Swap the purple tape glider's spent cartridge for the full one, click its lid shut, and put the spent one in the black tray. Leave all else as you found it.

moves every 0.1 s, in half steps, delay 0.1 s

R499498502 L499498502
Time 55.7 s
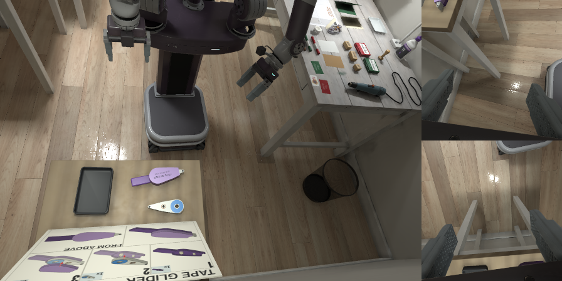C560 R468656397500600501599500517094e475566457 L569680400446574459483538591094e585576451

B503498500
B510492501
B519484502
B528476502
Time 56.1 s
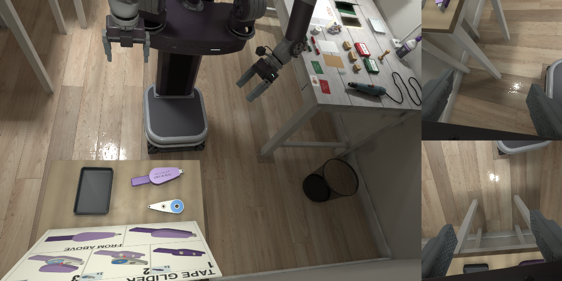C560 R466655393500600500599500517094e473566452 L567680396446573458483539591094e582576447

B537470503
B543465503
B547462503
B549460504
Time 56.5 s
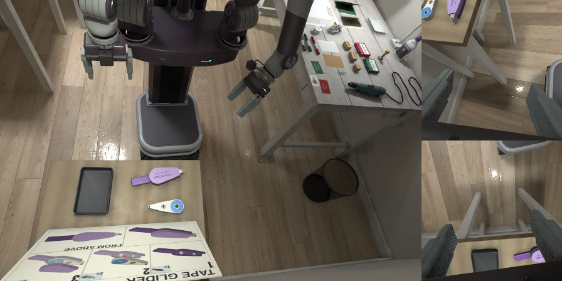C560 R456656375500600501598500517094e465566437 L557680378447574458482538591094e574576433

R500500500 L500500500 B549460504
B547462504
B544465503
B537469503
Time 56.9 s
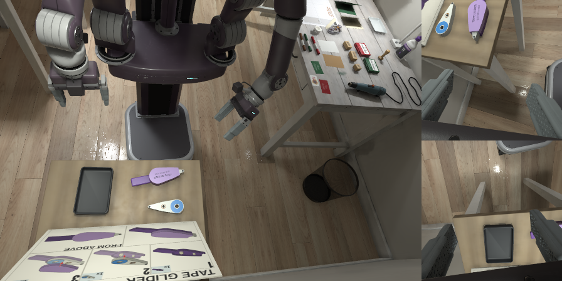C560 R444656350500600501598500519094e452566413 L545680355447574458481538590094e562576410

B530475502
B521483502
B511491501
hold
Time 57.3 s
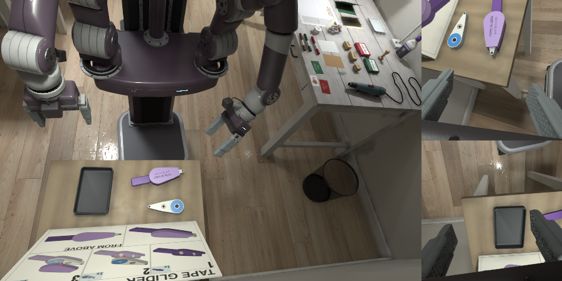C560 R437656336500600501598499519094e444566397 L538680341448574458481538590094e553576394

hold
hold
hold
hold
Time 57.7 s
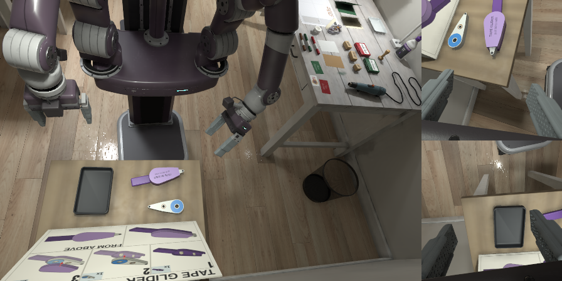C560 R438656337500600501598500519094e444566396 L539680342447574457481538590094e553576394

R503502499498508499500 L498500499
R506502501498516499500 L496498500
R510506498496530500500 L492500499502500501500
R512510492494544499496 L489502495504498500500
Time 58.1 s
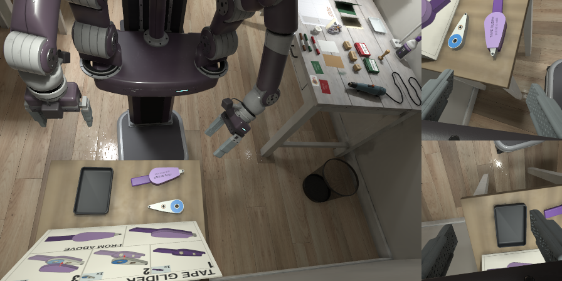C560 R439657336500600500599500511094e444566396 L538680342447574458481538590094e553576394

R515512491492552499500 L484502493504498500500
R517512492493558497500 L478502490504498500497
R516512494493560497500 L475504488507498499500
R517512492492560494495 L474506486509498500500
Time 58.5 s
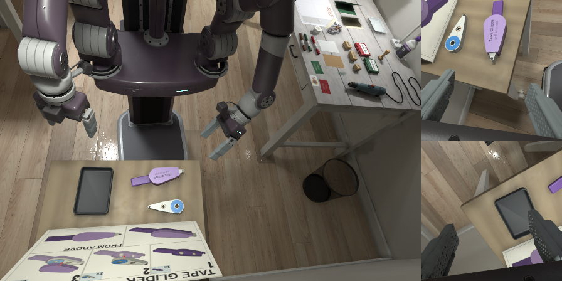C560 R443660334499600494593498464090e444566396 L533682339449576461479533592091e550576391

R518512490493560492500 L468506483509498500500
R519514491493560492500 L464506482511498500496
R521516492493560492500 L464506482512498499500
R522516490492560490495 L464506482512498499500
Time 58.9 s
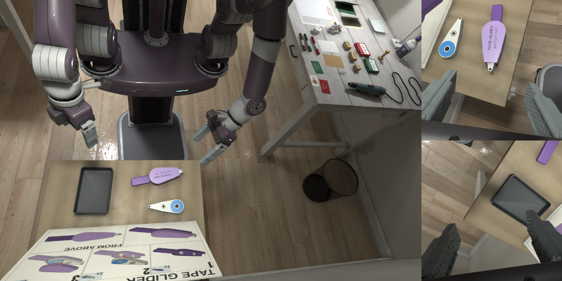C560 R447663332500599488568491427085e444566394 L526684335450580467478526594087e546577387

R523518488492560490500 L464506482511496500500
R525520487494560489496 L464506482509496500496
R530522487495560487500 L464506482509498500500
R533524486493560486495 L464506482511498500500
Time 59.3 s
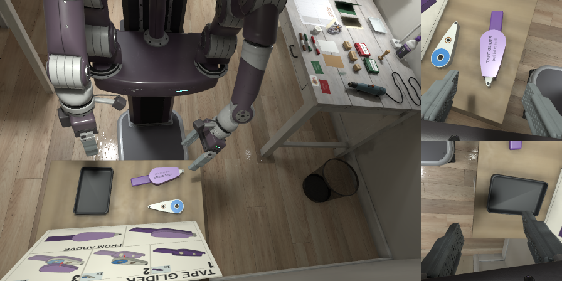C560 R452667329501599484533484407076e445567392 L519685331451582471476519595083e543578384

R538528484492558483500 L464508483512498499500
R544532480491556481492 L464506482512498499496
R553542476491550481500 L464506482511498500500
R563548472491540481493 L466506482509496500500
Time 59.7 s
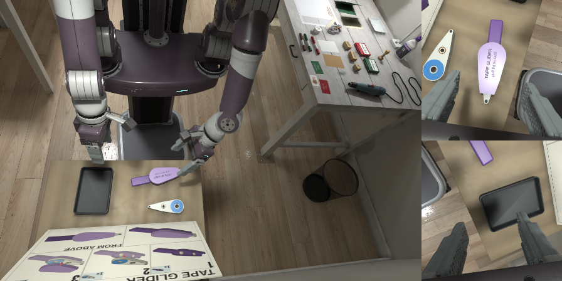C560 R462676324505597477484478404063e449569383 L511687326452585479474509596079e538580377

R561544477494520475500 L472504485507498499500
R549536483495502472500 L478502490506498501500
R542530486499494469497 L481500494506498501500
R540522490504492458500 L479502493506498501497
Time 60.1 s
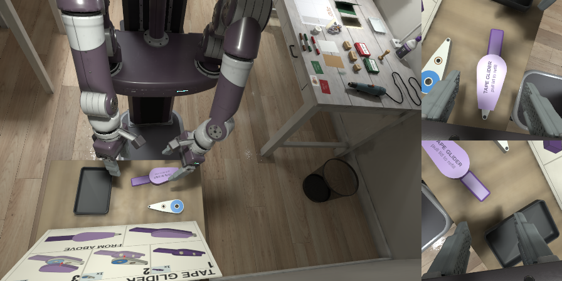C560 R473685319519595474472480406053e451573375 L506688323453586483472504596079e535582375

R539516491509490447500 L480502491504498500500
R537510491508488444500 L484502493504500500500
R535508492504488447497 L485502493504500500500
R525504494502492461500 L491500496
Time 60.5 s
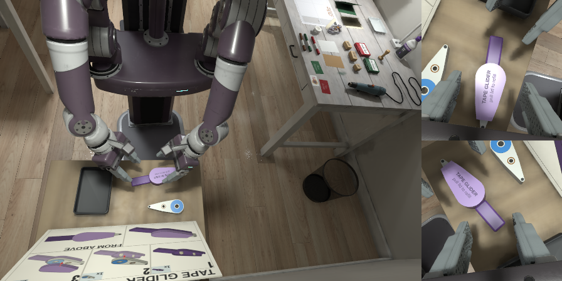C560 R482689317557580483475497403050e446585365 L501689321453587486472500596076e532584372

R515500496500496476500 L496498498
R508498501499498488500
R504498502498498495500
hold
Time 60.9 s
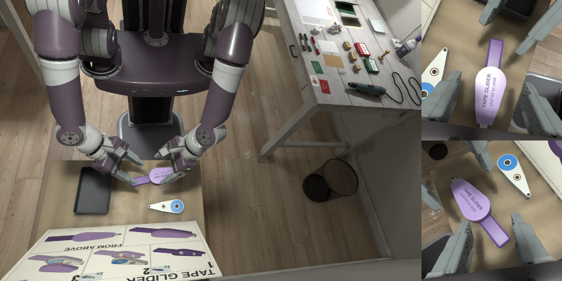C560 R484689316566573484477500403050e445588362 L501689320453587486472500596076e532584371

hold
hold
hold
R500498504
R500496504 L500498504
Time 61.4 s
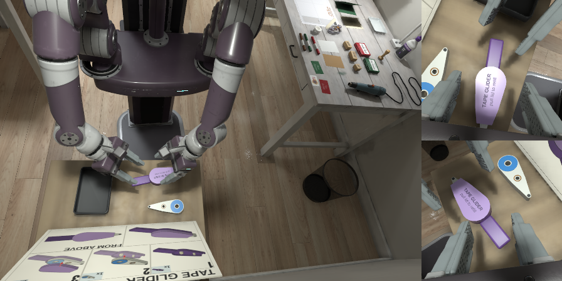C560 R484689316567573484477500403050e444588362 L501689320453587486472500596076e532584371

hold
hold
hold
R505508502500500500487 L496508500500500500497
R511518500500500500460 L489522500
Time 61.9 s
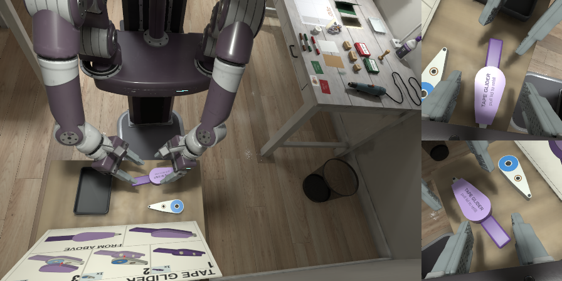C560 R484689316567573484477500403050e445589362 L501690321453587486472500596075e532584371

R518532499500502500460e510528487 L484540497500500500493e495510487
R521542498500502500482 L479550497500498500491e484532468
R517540501 L483548499
R509532500 L489536500
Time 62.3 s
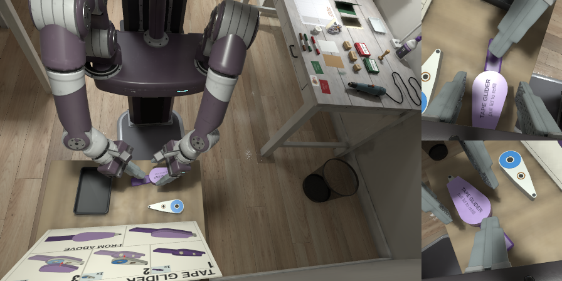C560 R488697316567573484477501403000e447595358 L497699320454588487471499596064e529590365

R504526502 L496528500
R501518503 L499520502
R501510503 L501512503
hold
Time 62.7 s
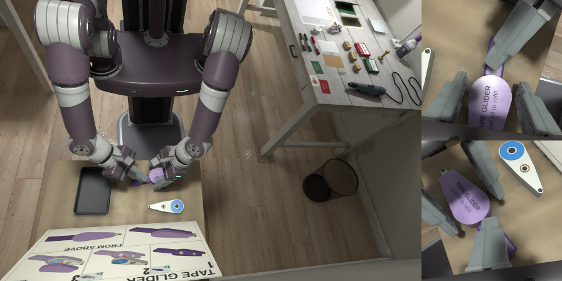C560 R489702316567573484477501403000e447598356 L496705320454588487471499596064e528594363

hold
hold
R501504503 L501498503500500500497
R501510503 L501498503500500500497
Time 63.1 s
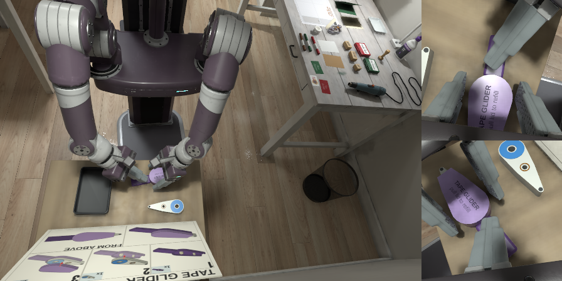C560 R489702316567573484476500403000e447598355 L496705320454588486471500596063e528594362

R501510503
R499508502
R499510502
L500500500500500500460
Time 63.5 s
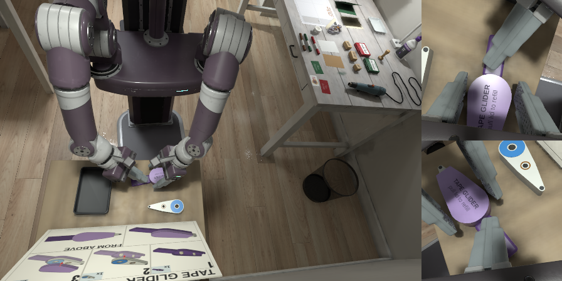C560 R489704316567572484476500403000e447600354 L496705320454588486471500596061e528594362

L500500500500500500460
R499510502501500503500 L500500500500500500490
L500500500500500500490
L500498500500500500490
L498494499
L498490499
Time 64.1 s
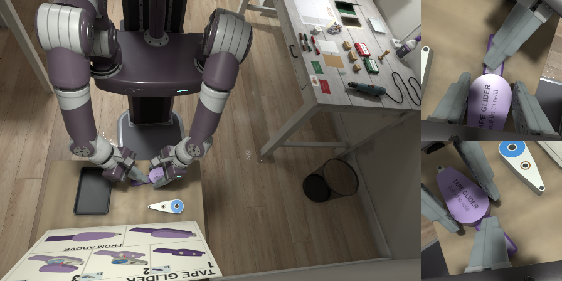C560 R489704316567572484477500403000e447600354 L496705320454588486471499596053e528594362

L500486500
L500486500
L500486500
L499490502
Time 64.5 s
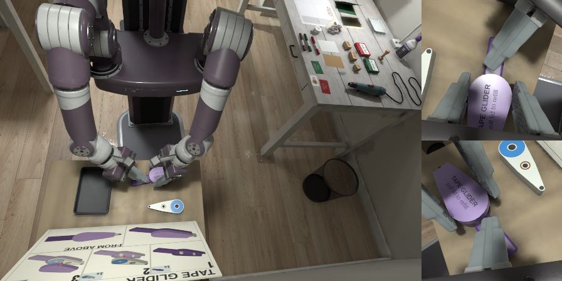C560 R489704316567572484477500403000e447600354 L496702320454588486471500596053e528592364

hold
hold
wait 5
R501498503 L503488497
R501484503501498503514 L508480497500498500500
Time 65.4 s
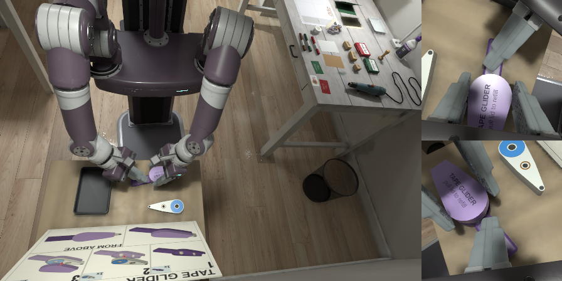C560 R489704316567572484477500403000e447600354 L496702320454588486471500596053e528592364

R503468503499488506500 L520482494500482500500
R506460507499474513537 L533486491500462500500
R515460511500462520500 L543494487500450500500
R527466512500454524520 L551498484500446500500
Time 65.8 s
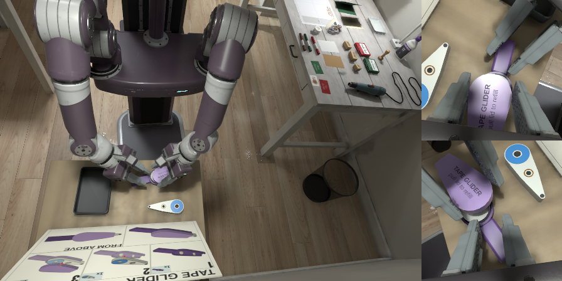C560 R489698317565576490486499401040e448595356 L500698318456588480457499590053e530589367

R538476513500452524500 L557500482498444499500
R543484513499456522506 L558502483498444499500
R534490513500470515500 L558504484500444500500
R520492509500482509500 L555506485500444500500
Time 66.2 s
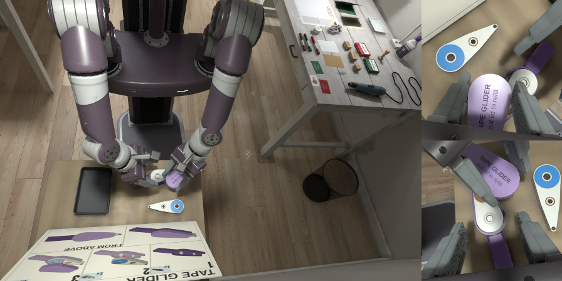C560 R496693319550586510520499402066e456590356 L512699314468587464424499565053e533587370

R509496504 L548510487501448498500
R504498502500496500500 L543512489501454498500
L530510492499466497500
L520504496499478497500
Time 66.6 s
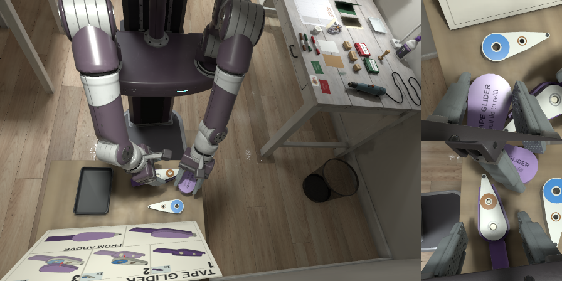C560 R499692320545588514529500404066e459590356 L523701311485588454404499529053e534591373

L509500500500490500500
hold
hold
hold
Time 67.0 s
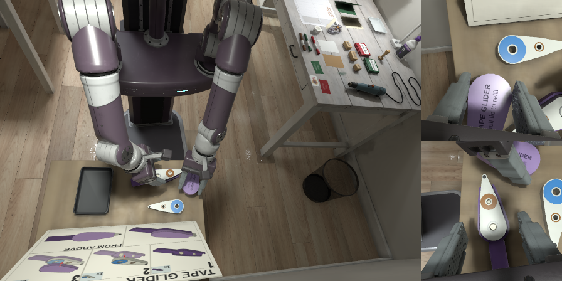C560 R499692320545588514529500404066e459590356 L525702310489588453403499522053e534591374

hold
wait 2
L498498504
hold
hold
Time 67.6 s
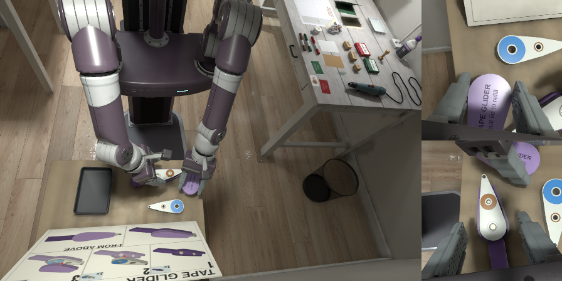C560 R499692320545588514529500404066e459590356 L525702311489588453403499522053e534591374

hold
R503506503500500500497 L499508502
R506516507500500500490 L501516503
R507528508 L501520503
R509534509500498500500 L500522504
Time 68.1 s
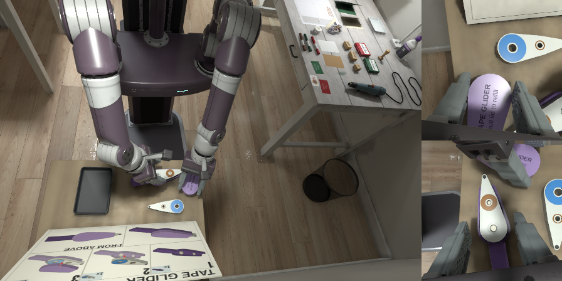C560 R500694321545588514529501404056e459591355 L525704311489588454403499523053e534593374

R508532506 L498518504
R505528504 L499512502
R503522503
R501516503
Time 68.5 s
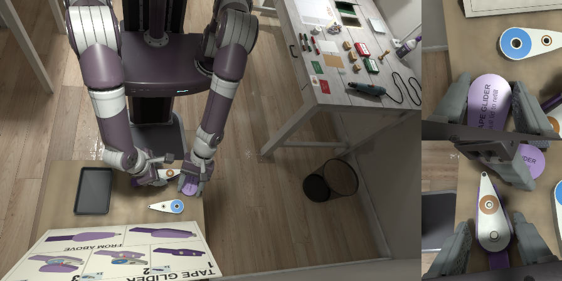C560 R502701322545588515530501405056e461595352 L525708311489588453403499523053e534597374

R499508502
hold
hold
hold
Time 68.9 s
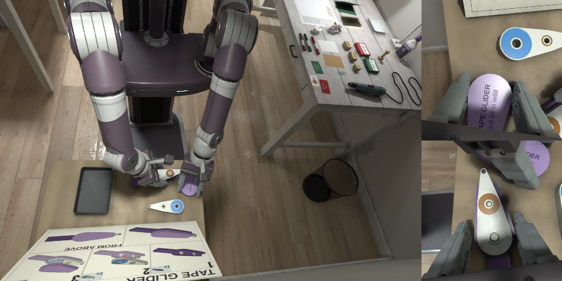C560 R502704322545588515530501404056e462597351 L525708311489588453403499523053e534597374

R500498500498500499477 L499502502500502500511
hold
hold
hold
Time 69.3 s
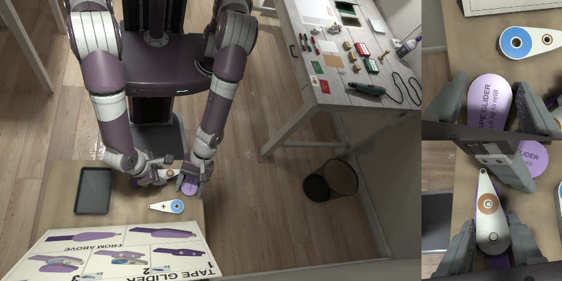C560 R502704322546588514530500404043e462597351 L525708311488588454403500523064e534597373

R500494504 L501490503
R501484503 L501478503
R499472502 L496464498500494500500
R495460502 L493454492500484500500
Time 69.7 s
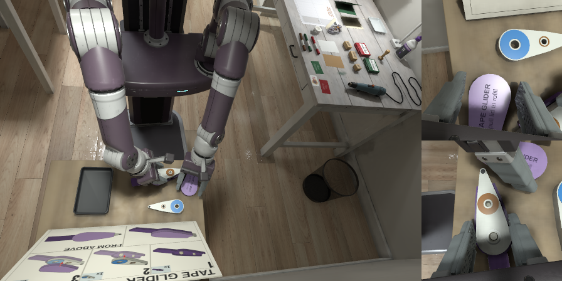C560 R502702322546588514530500404043e462596352 L525705311489588453403499523064e534595374

R483456499500512500500 L491458487500468500500
R465462500502530501500 L491474487500452500500
R450470499502548501500e482482516 L491486487500442500500e476542539
R437482498500558500500 L491492487500436500500
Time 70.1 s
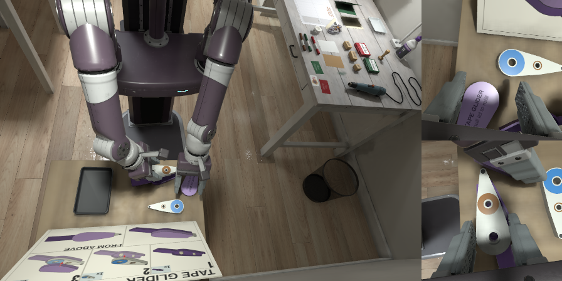C560 R496693321547588507514500401043e458589357 L523698308502588452400500495064e530595381

R427490496499564502500 L490496482498434499500
R422492498501566503500 L488496483498434499500
R422490498501566503500 L488496483500434500503
R421492499499566502500 L487498485500436500500
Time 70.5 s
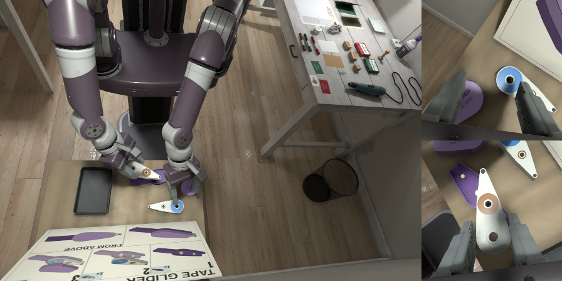C560 R481691320546588485467501406043e450583365 L521697304526587459415500447065e524603381

R421492499499566502500 L487498485498436499500
R421492499501566503500 L487496485498436499500
R423492500501564503500 L488496488500436500500
R427492502501560503500 L488498488500436500500
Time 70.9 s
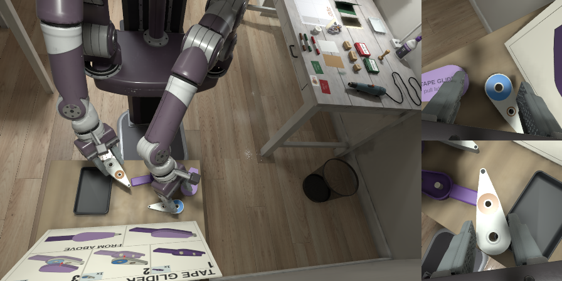C560 R462689319531588463423501437043e444580377 L518697300545587478455501410067e515613369

R439494503501550503500 L485498489499436497500
R460496501501534503500e496494509 L487498490499442497500
R478498501501520503500e499492497 L488498492500452500500
R492498503e500496496 L494498495499466502500
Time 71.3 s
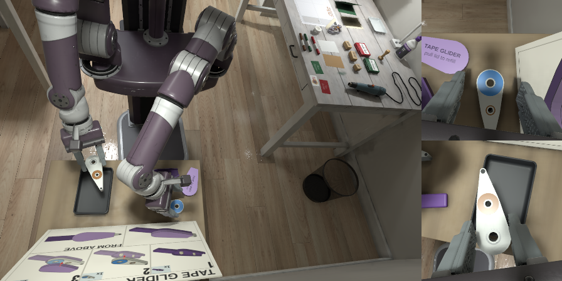C560 R452688319519588457408500460043e443578380 L514696297551586500498501400067e510624358

Re500500500 L499500497498482499500
L502498501498494499500
hold
hold
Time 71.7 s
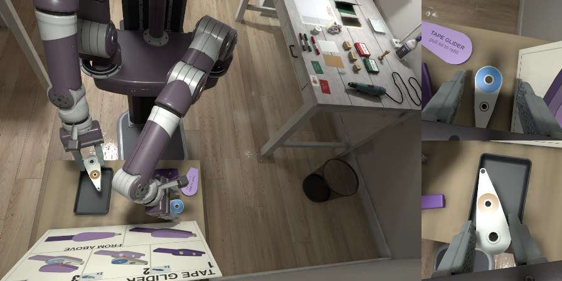C560 R452688319519588457408500461043e443578380 L514697297551586503506500400067e509626356

hold
hold
hold
L504498502
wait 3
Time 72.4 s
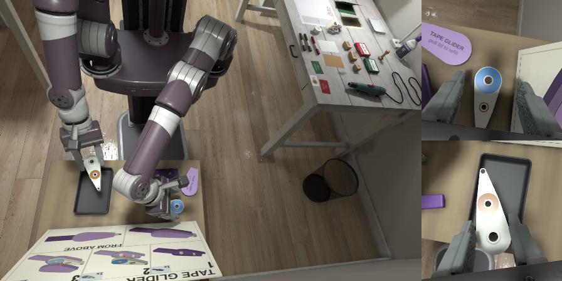C560 R452688319519588457408500461043e443578380 L514697297551586503506500400067e509626356

L507504503500500500497
L515510505
L522520505500500500491
L524528506500500500490
L519528506
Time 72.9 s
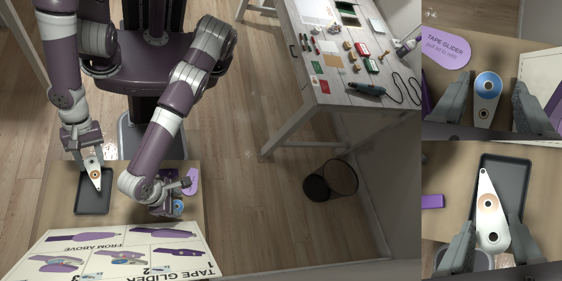C560 R452688319519588457408500461043e443578380 L517699297551586503506500400055e511626356

L512524503
L505522502
L503516503
L501508503
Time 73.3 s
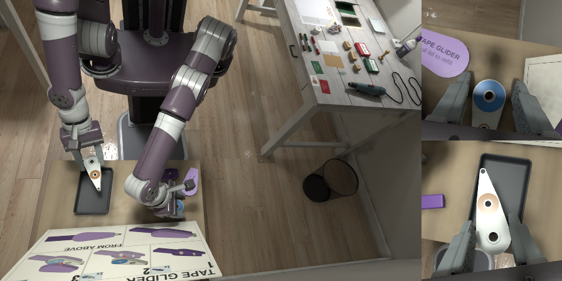C560 R452688319519588457408500461043e443578380 L520706298551586504506501400054e512629356

hold
hold
hold
L501498503500500500478
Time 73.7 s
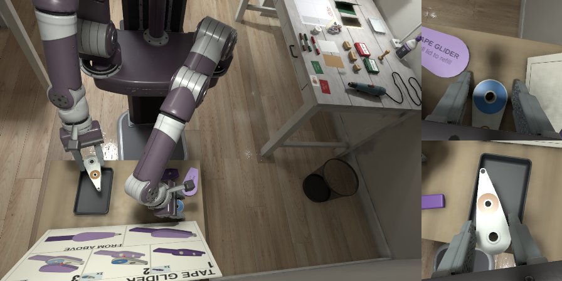C560 R452688319519588457408500461043e443578380 L520706298551586503506500400054e512629355

hold
hold
hold
L502492501
L502480501
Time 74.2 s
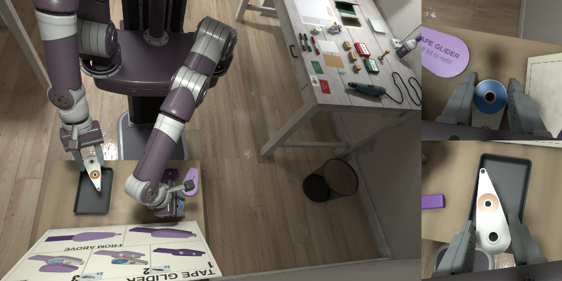C560 R452688319519588457408500461043e443578380 L520706298551586504506500400043e512629356

L499466506499504502500
L496456514499512502500
L494458513499528502500e504458535
L493474510497546503500e508458545
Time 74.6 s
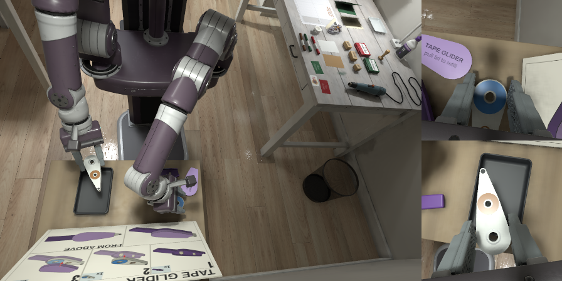C560 R452688319519588457408500461043e443578380 L519698299550587497495500400043e513621360

L493488510497556503500e511454549
L491494511497560503500
L488496512498560505500
L486498516498562505500
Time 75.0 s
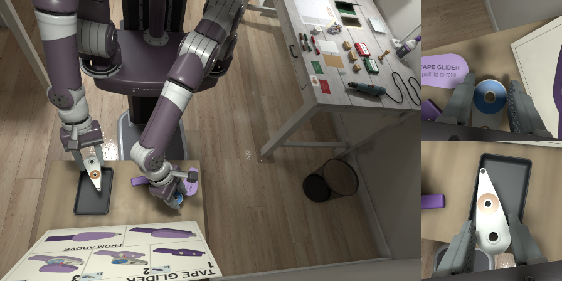C560 R452688319519588457408500461043e443578380 L517697301543587477457497410043e514614369

L487498518496562505500
L487500518496560505500
L485500518498560505500
L485498519498560504500
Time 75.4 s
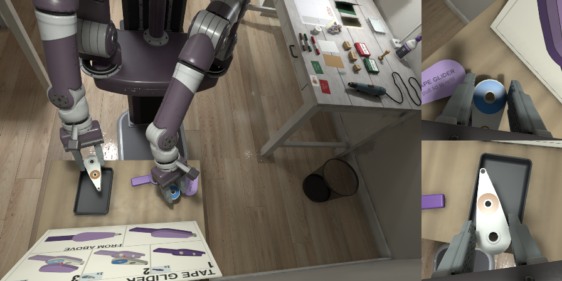C560 R452688319519588457408500461043e443578380 L513698305521588457418492443043e521604381

L485498519496560505500
L485500519496562505500
L484500521497562503500
L485498519497560503500
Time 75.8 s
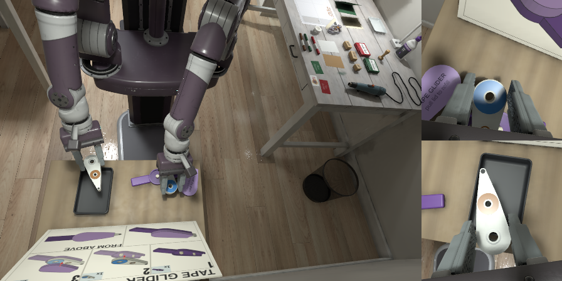C560 R452688319519588457408500461043e443578380 L510698308500587451402489481043e524600384

L487498518497560501500
L489502519496560498500
L488506521497562497500e514486469
L487504523495562496500
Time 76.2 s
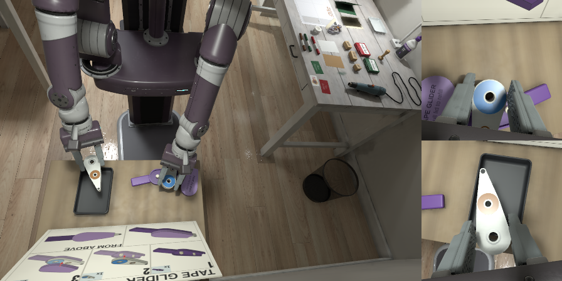C560 R452688319519588457408500461043e443578380 L507698312478586454404490527043e526588375

L489500524495560496500
L490500522495560496500
L491502520495562496500
L492502518495562496500
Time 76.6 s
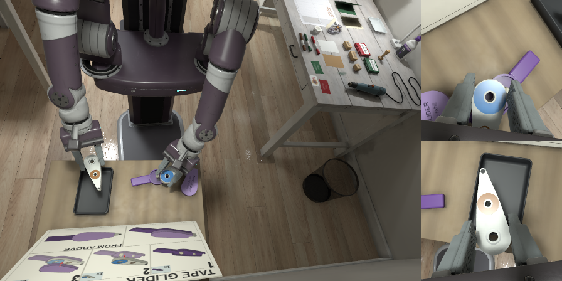C560 R452688319519588457408500461043e443578380 L504698317461585465427494568043e530588372

L494502519495558496500
L494502519495552496500
L495500515495542496500
L497500512497528497500
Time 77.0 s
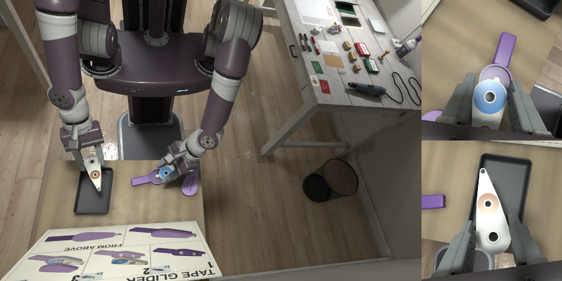C560 R452688319519588457408500461043e443578380 L502698321452586481461499592043e533589368

L499500508498516499500
hold
hold
L502498501
hold
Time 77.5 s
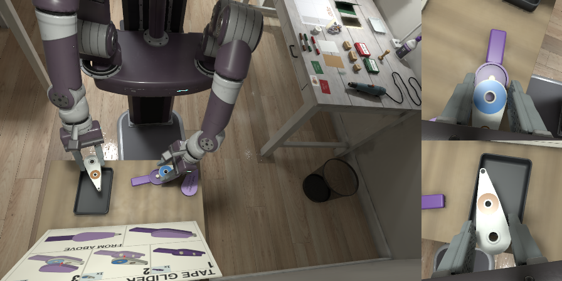C560 R452688319519588457408500461043e443578380 L502698322451586485471500596043e533590367

hold
hold
hold
L499498502
L497498501
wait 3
L491498500
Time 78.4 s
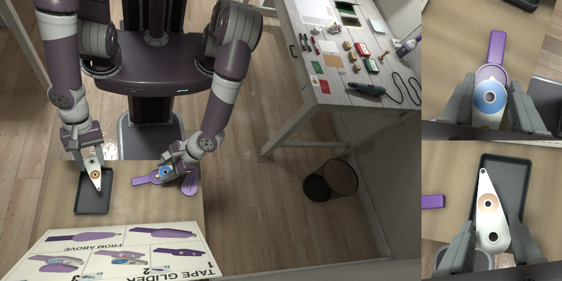C560 R452688319519588457408500461043e443578380 L501698321451586485470500596043e533590367

L481500498
L476504496
L476506496
L483512499
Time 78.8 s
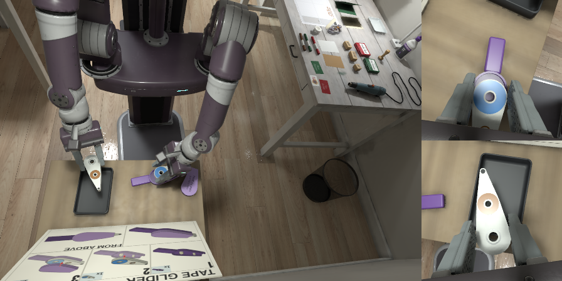C560 R452688319518588457408500461043e443578380 L497700320451586485471500596043e530591366

L493516501
L497516501
L500516500
L502514501
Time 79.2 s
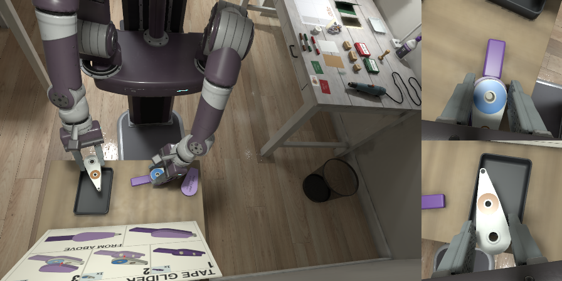C560 R452688319519588457408500461043e443578380 L495703320451586485471500596043e529593365

L501512503
L501506503
hold
hold
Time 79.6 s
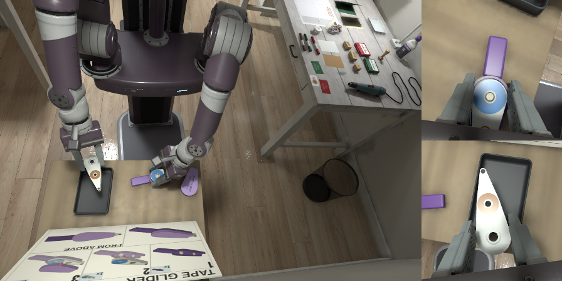C560 R452688319519588457408500461043e443578380 L496705320451586485470500596043e529595363

L501498503500500500511
hold
hold
hold
L499492502
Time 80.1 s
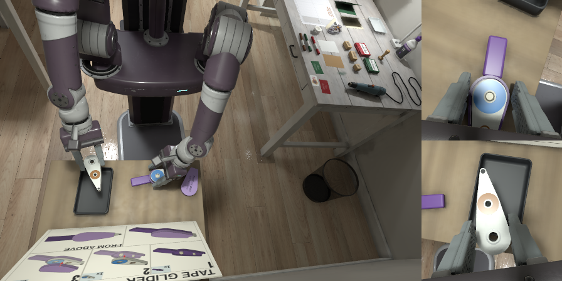C560 R452688319519588457408500461043e443578380 L496705320451586485470500596054e529595363

L499478502
L509466500500494500506
L521460498500482500500
L534466493502466501506
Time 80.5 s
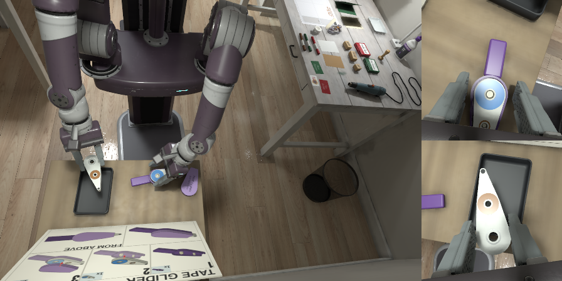C560 R452688319519588457408500461043e443578380 L498699320452586482465500593060e530590367

L548482491502452501500
L556494488501444498504
L560498490501440498500
L560500490501440498504
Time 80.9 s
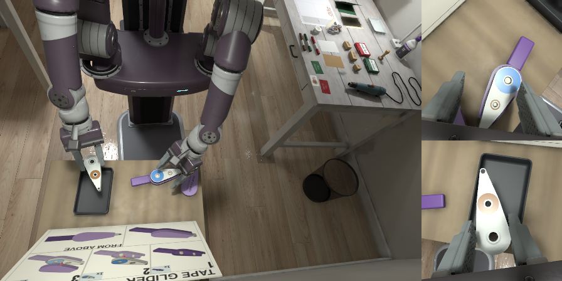C560 R452688319519588457408500461043e443578380 L509697317463586465431499572067e533587373

L561500491503440499500e505496518
L559500492503444499504e504496515
L556500493501448498500
L546500495501456498500
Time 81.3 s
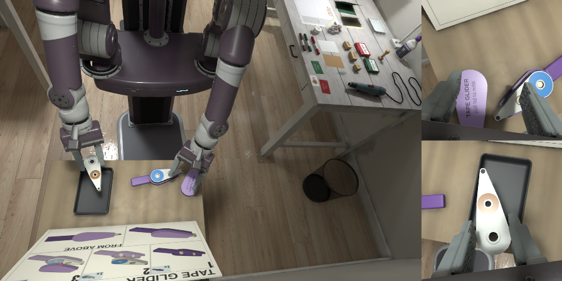C560 R452688319519588457408500461043e443578380 L520697315478587456409499541075e534586375

L530498496501470498500
L516498499501484498500
hold
hold
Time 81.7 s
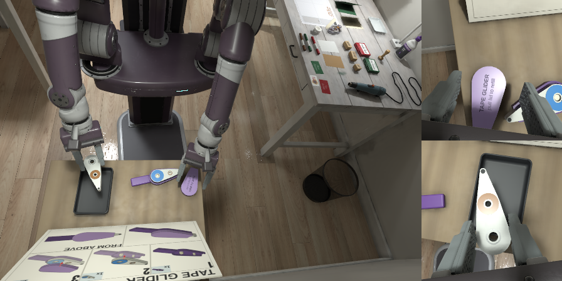C560 R452688319519588457408500461043e443578380 L526697315488588453403499523075e535587379

hold
L499504497498500499497
L499514493498500499490
L498522486
L497530483500498500500
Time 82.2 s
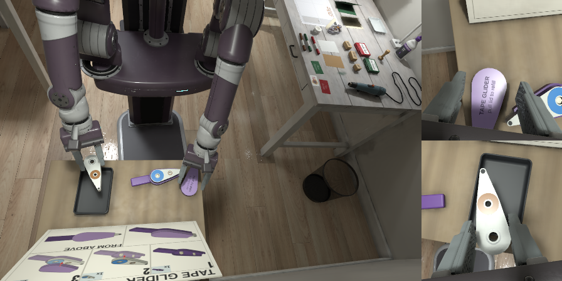C560 R452688319519588457408500461043e443578380 L526699314489587453403500523065e534589378

L499530488
L500526496
L500520500
L499514502
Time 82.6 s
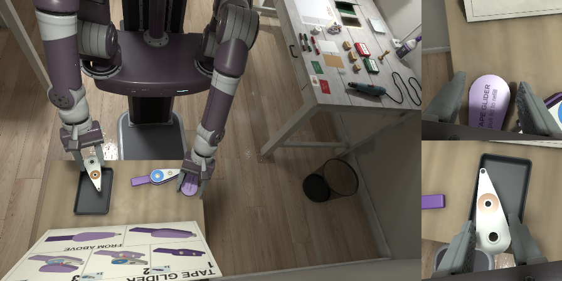C560 R452688319519588457408500461043e443578380 L525706311489587453403500522065e534597375

L500506500
L502502501
hold
hold
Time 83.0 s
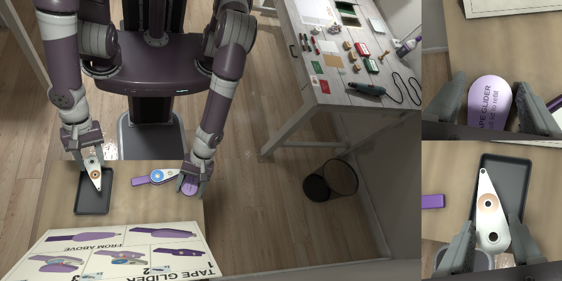C560 R452688319519588457408500461043e443578380 L525708311489587453403500522065e534598375

L499498502500500500460
L499498502500500500460
L501498503500500500460
L501498503500500500490
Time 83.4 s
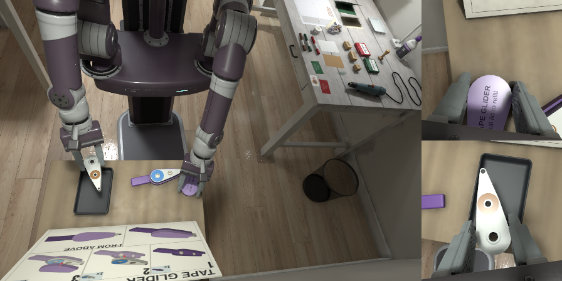C560 R452688319519588457408500461043e443578380 L525708311489587453403500522053e534598375

L499496502500500500490
L499484502500500500490
L499472502500502500500
L490462507500512500500
L477458512500524500500
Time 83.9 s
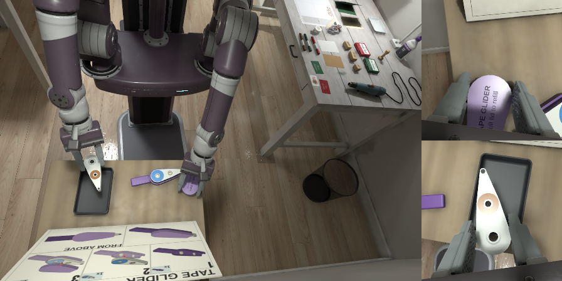C560 R452688319519588457408500461043e443578380 L525705311489587453403500523053e534595375

L466472517500540500500
L458490520500554500500
L454500523502560501500
L453502527502560501500
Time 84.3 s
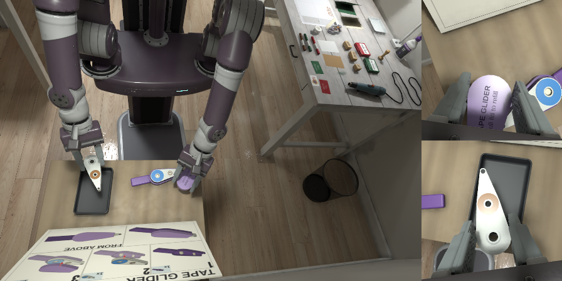C560 R452688319518588457408500461043e443578380 L518699313477587457413501549053e534588373

L453502527500560500500
L454502528499560502500
L457500527501558503500
L463500523502552501500
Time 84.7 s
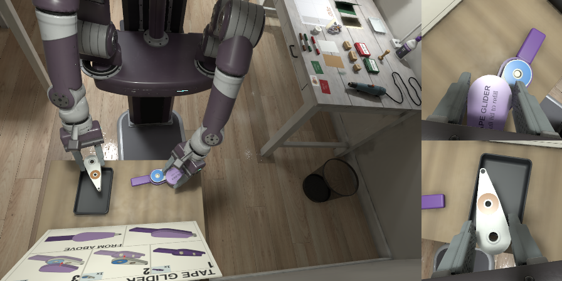C560 R452688319519588457408500461043e443578380 L507700319459587474447500585053e533589368

L474500519500538500500
L483500512500524500500
L492498507
hold
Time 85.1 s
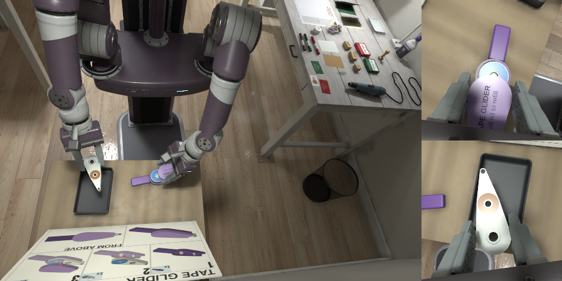C560 R452688319519588457408500461043e443578380 L502700322454588485469500595053e532589367

hold
hold
hold
L488500497
L476502494500502500500
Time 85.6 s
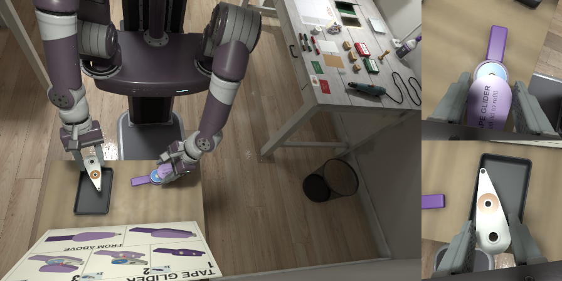C560 R452688319518588457408500461043e443578380 L501700321454588486469500595053e531590366

L472506494
L474512495
L484516497
L496518500
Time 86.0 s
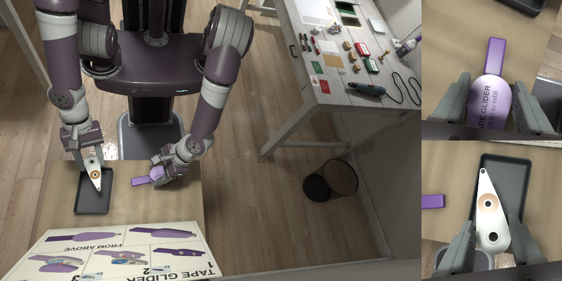C560 R452688319519588457408500461043e443578380 L496702320454588486470499595053e528592365

L502516501
L502516501
L501514503
L501516503
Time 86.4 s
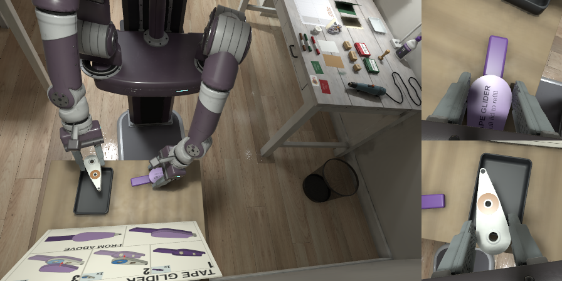C560 R452688319519588457408500461043e443578380 L496705320454587486470500595053e528594363

R500500500
hold
L501508503
L501500503
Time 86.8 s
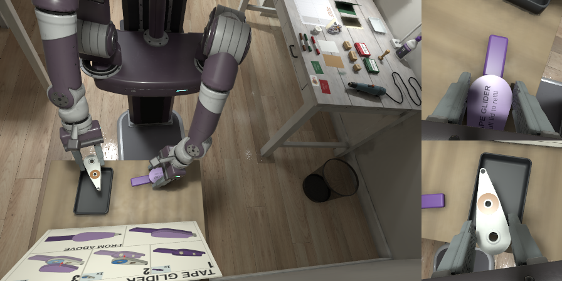C560 R452688319519588457408500461043e443578380 L496706320453587486470500595054e528595362

L501494503
L501488503
L501486503
L501490503
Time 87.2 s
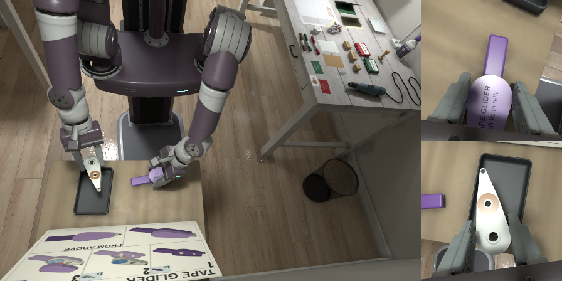C560 R452688319519588457408500461043e443578380 L496705320454588486470500595053e528594363

hold
hold
hold
R502504495 L499502502
R504512486 L499506502
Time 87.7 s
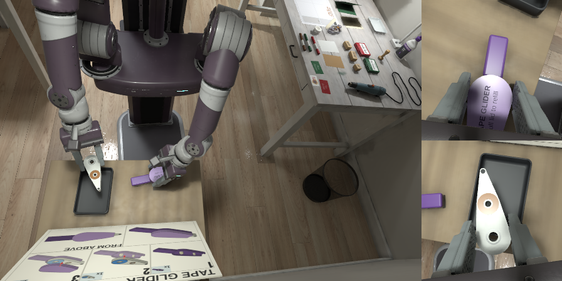C560 R452688319519588457408500461043e443578380 L496704320454588486470500595053e528593364

R505524474 L502508501
R506534468 L502508501
R504540477 L501504503
R502540490 L501500503500500500511
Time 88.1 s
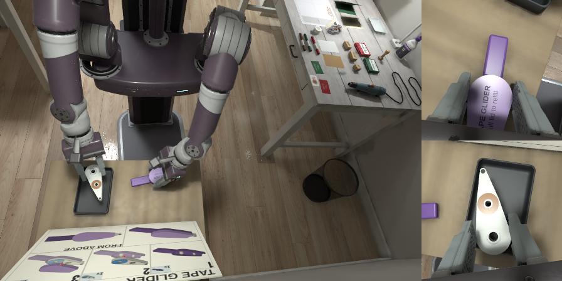C560 R453696312519589458408500460043e443586373 L496706320454588486470500595053e528595363

R501532498
R502526501
R501520503
R501514503
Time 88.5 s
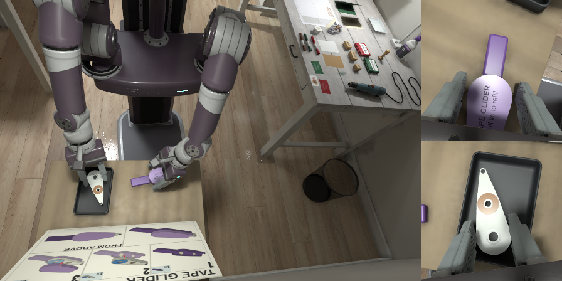C560 R453703312519588457408500461043e443592372 L496706320454588486470499595064e528595363

R499506502
hold
hold
hold
R501498503500500500510
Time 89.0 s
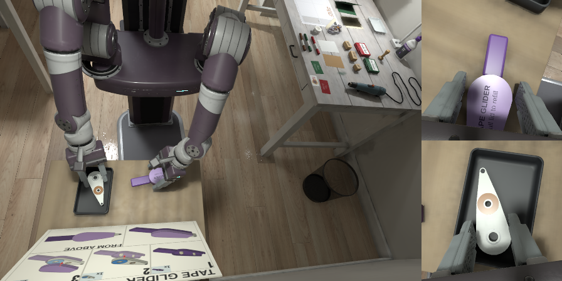C560 R453704312519588457408500461043e443593372 L496706320454588486470499595064e528595363

R501498503500500500508
hold
hold
R501492503 L501492503
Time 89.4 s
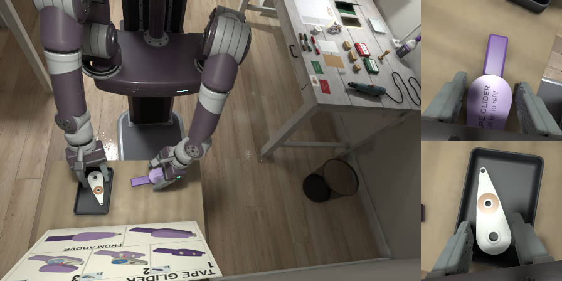C560 R453704312519588457408500461051e443593372 L496706320454588486470499595064e528595363

R502480501 L501480503
R498458505500500500505 L506460505500500500504
R494436519 L518436508
R487426534500500500509 L534426513500500500509
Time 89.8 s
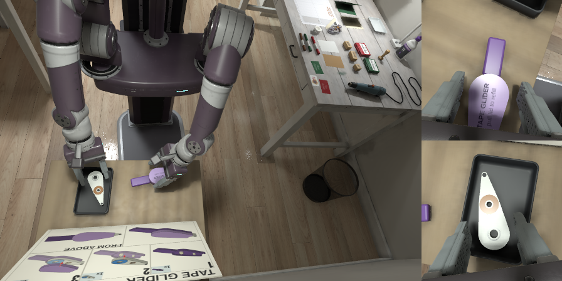C560 R452695314519588457408500461056e443585375 L497698320454588486470500595068e529589367

R480430548 L549430518
R481446546500500500503 L549444518500500500503
R489466534 L536464512
R494482519 L521482507
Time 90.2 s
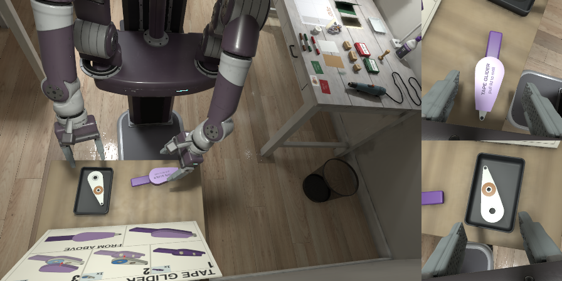C560 R449683323519588456408500461067e442575385 L507686323454587485470500595080e535581376

R497494507
L502498501
hold
hold
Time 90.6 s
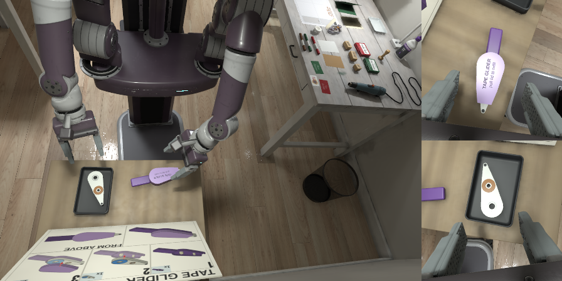C560 R448683323519588457408500461067e442574385 L507685323454587486470500595080e536581376

L501498503
hold
hold
hold
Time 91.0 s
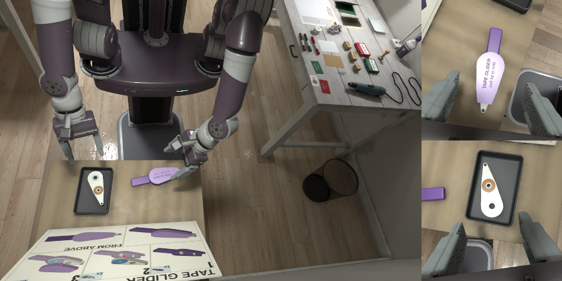C560 R448683323519588457408500461067e442574385 L508685324454587486470500595080e536580376

hold
hold
hold
hold
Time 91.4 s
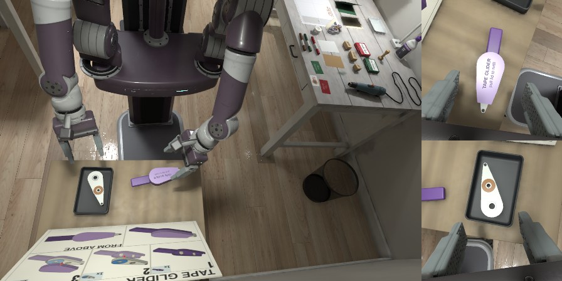C560 R448683323519588457408500461067e442574385 L508685324454587486470500595080e536580376

done
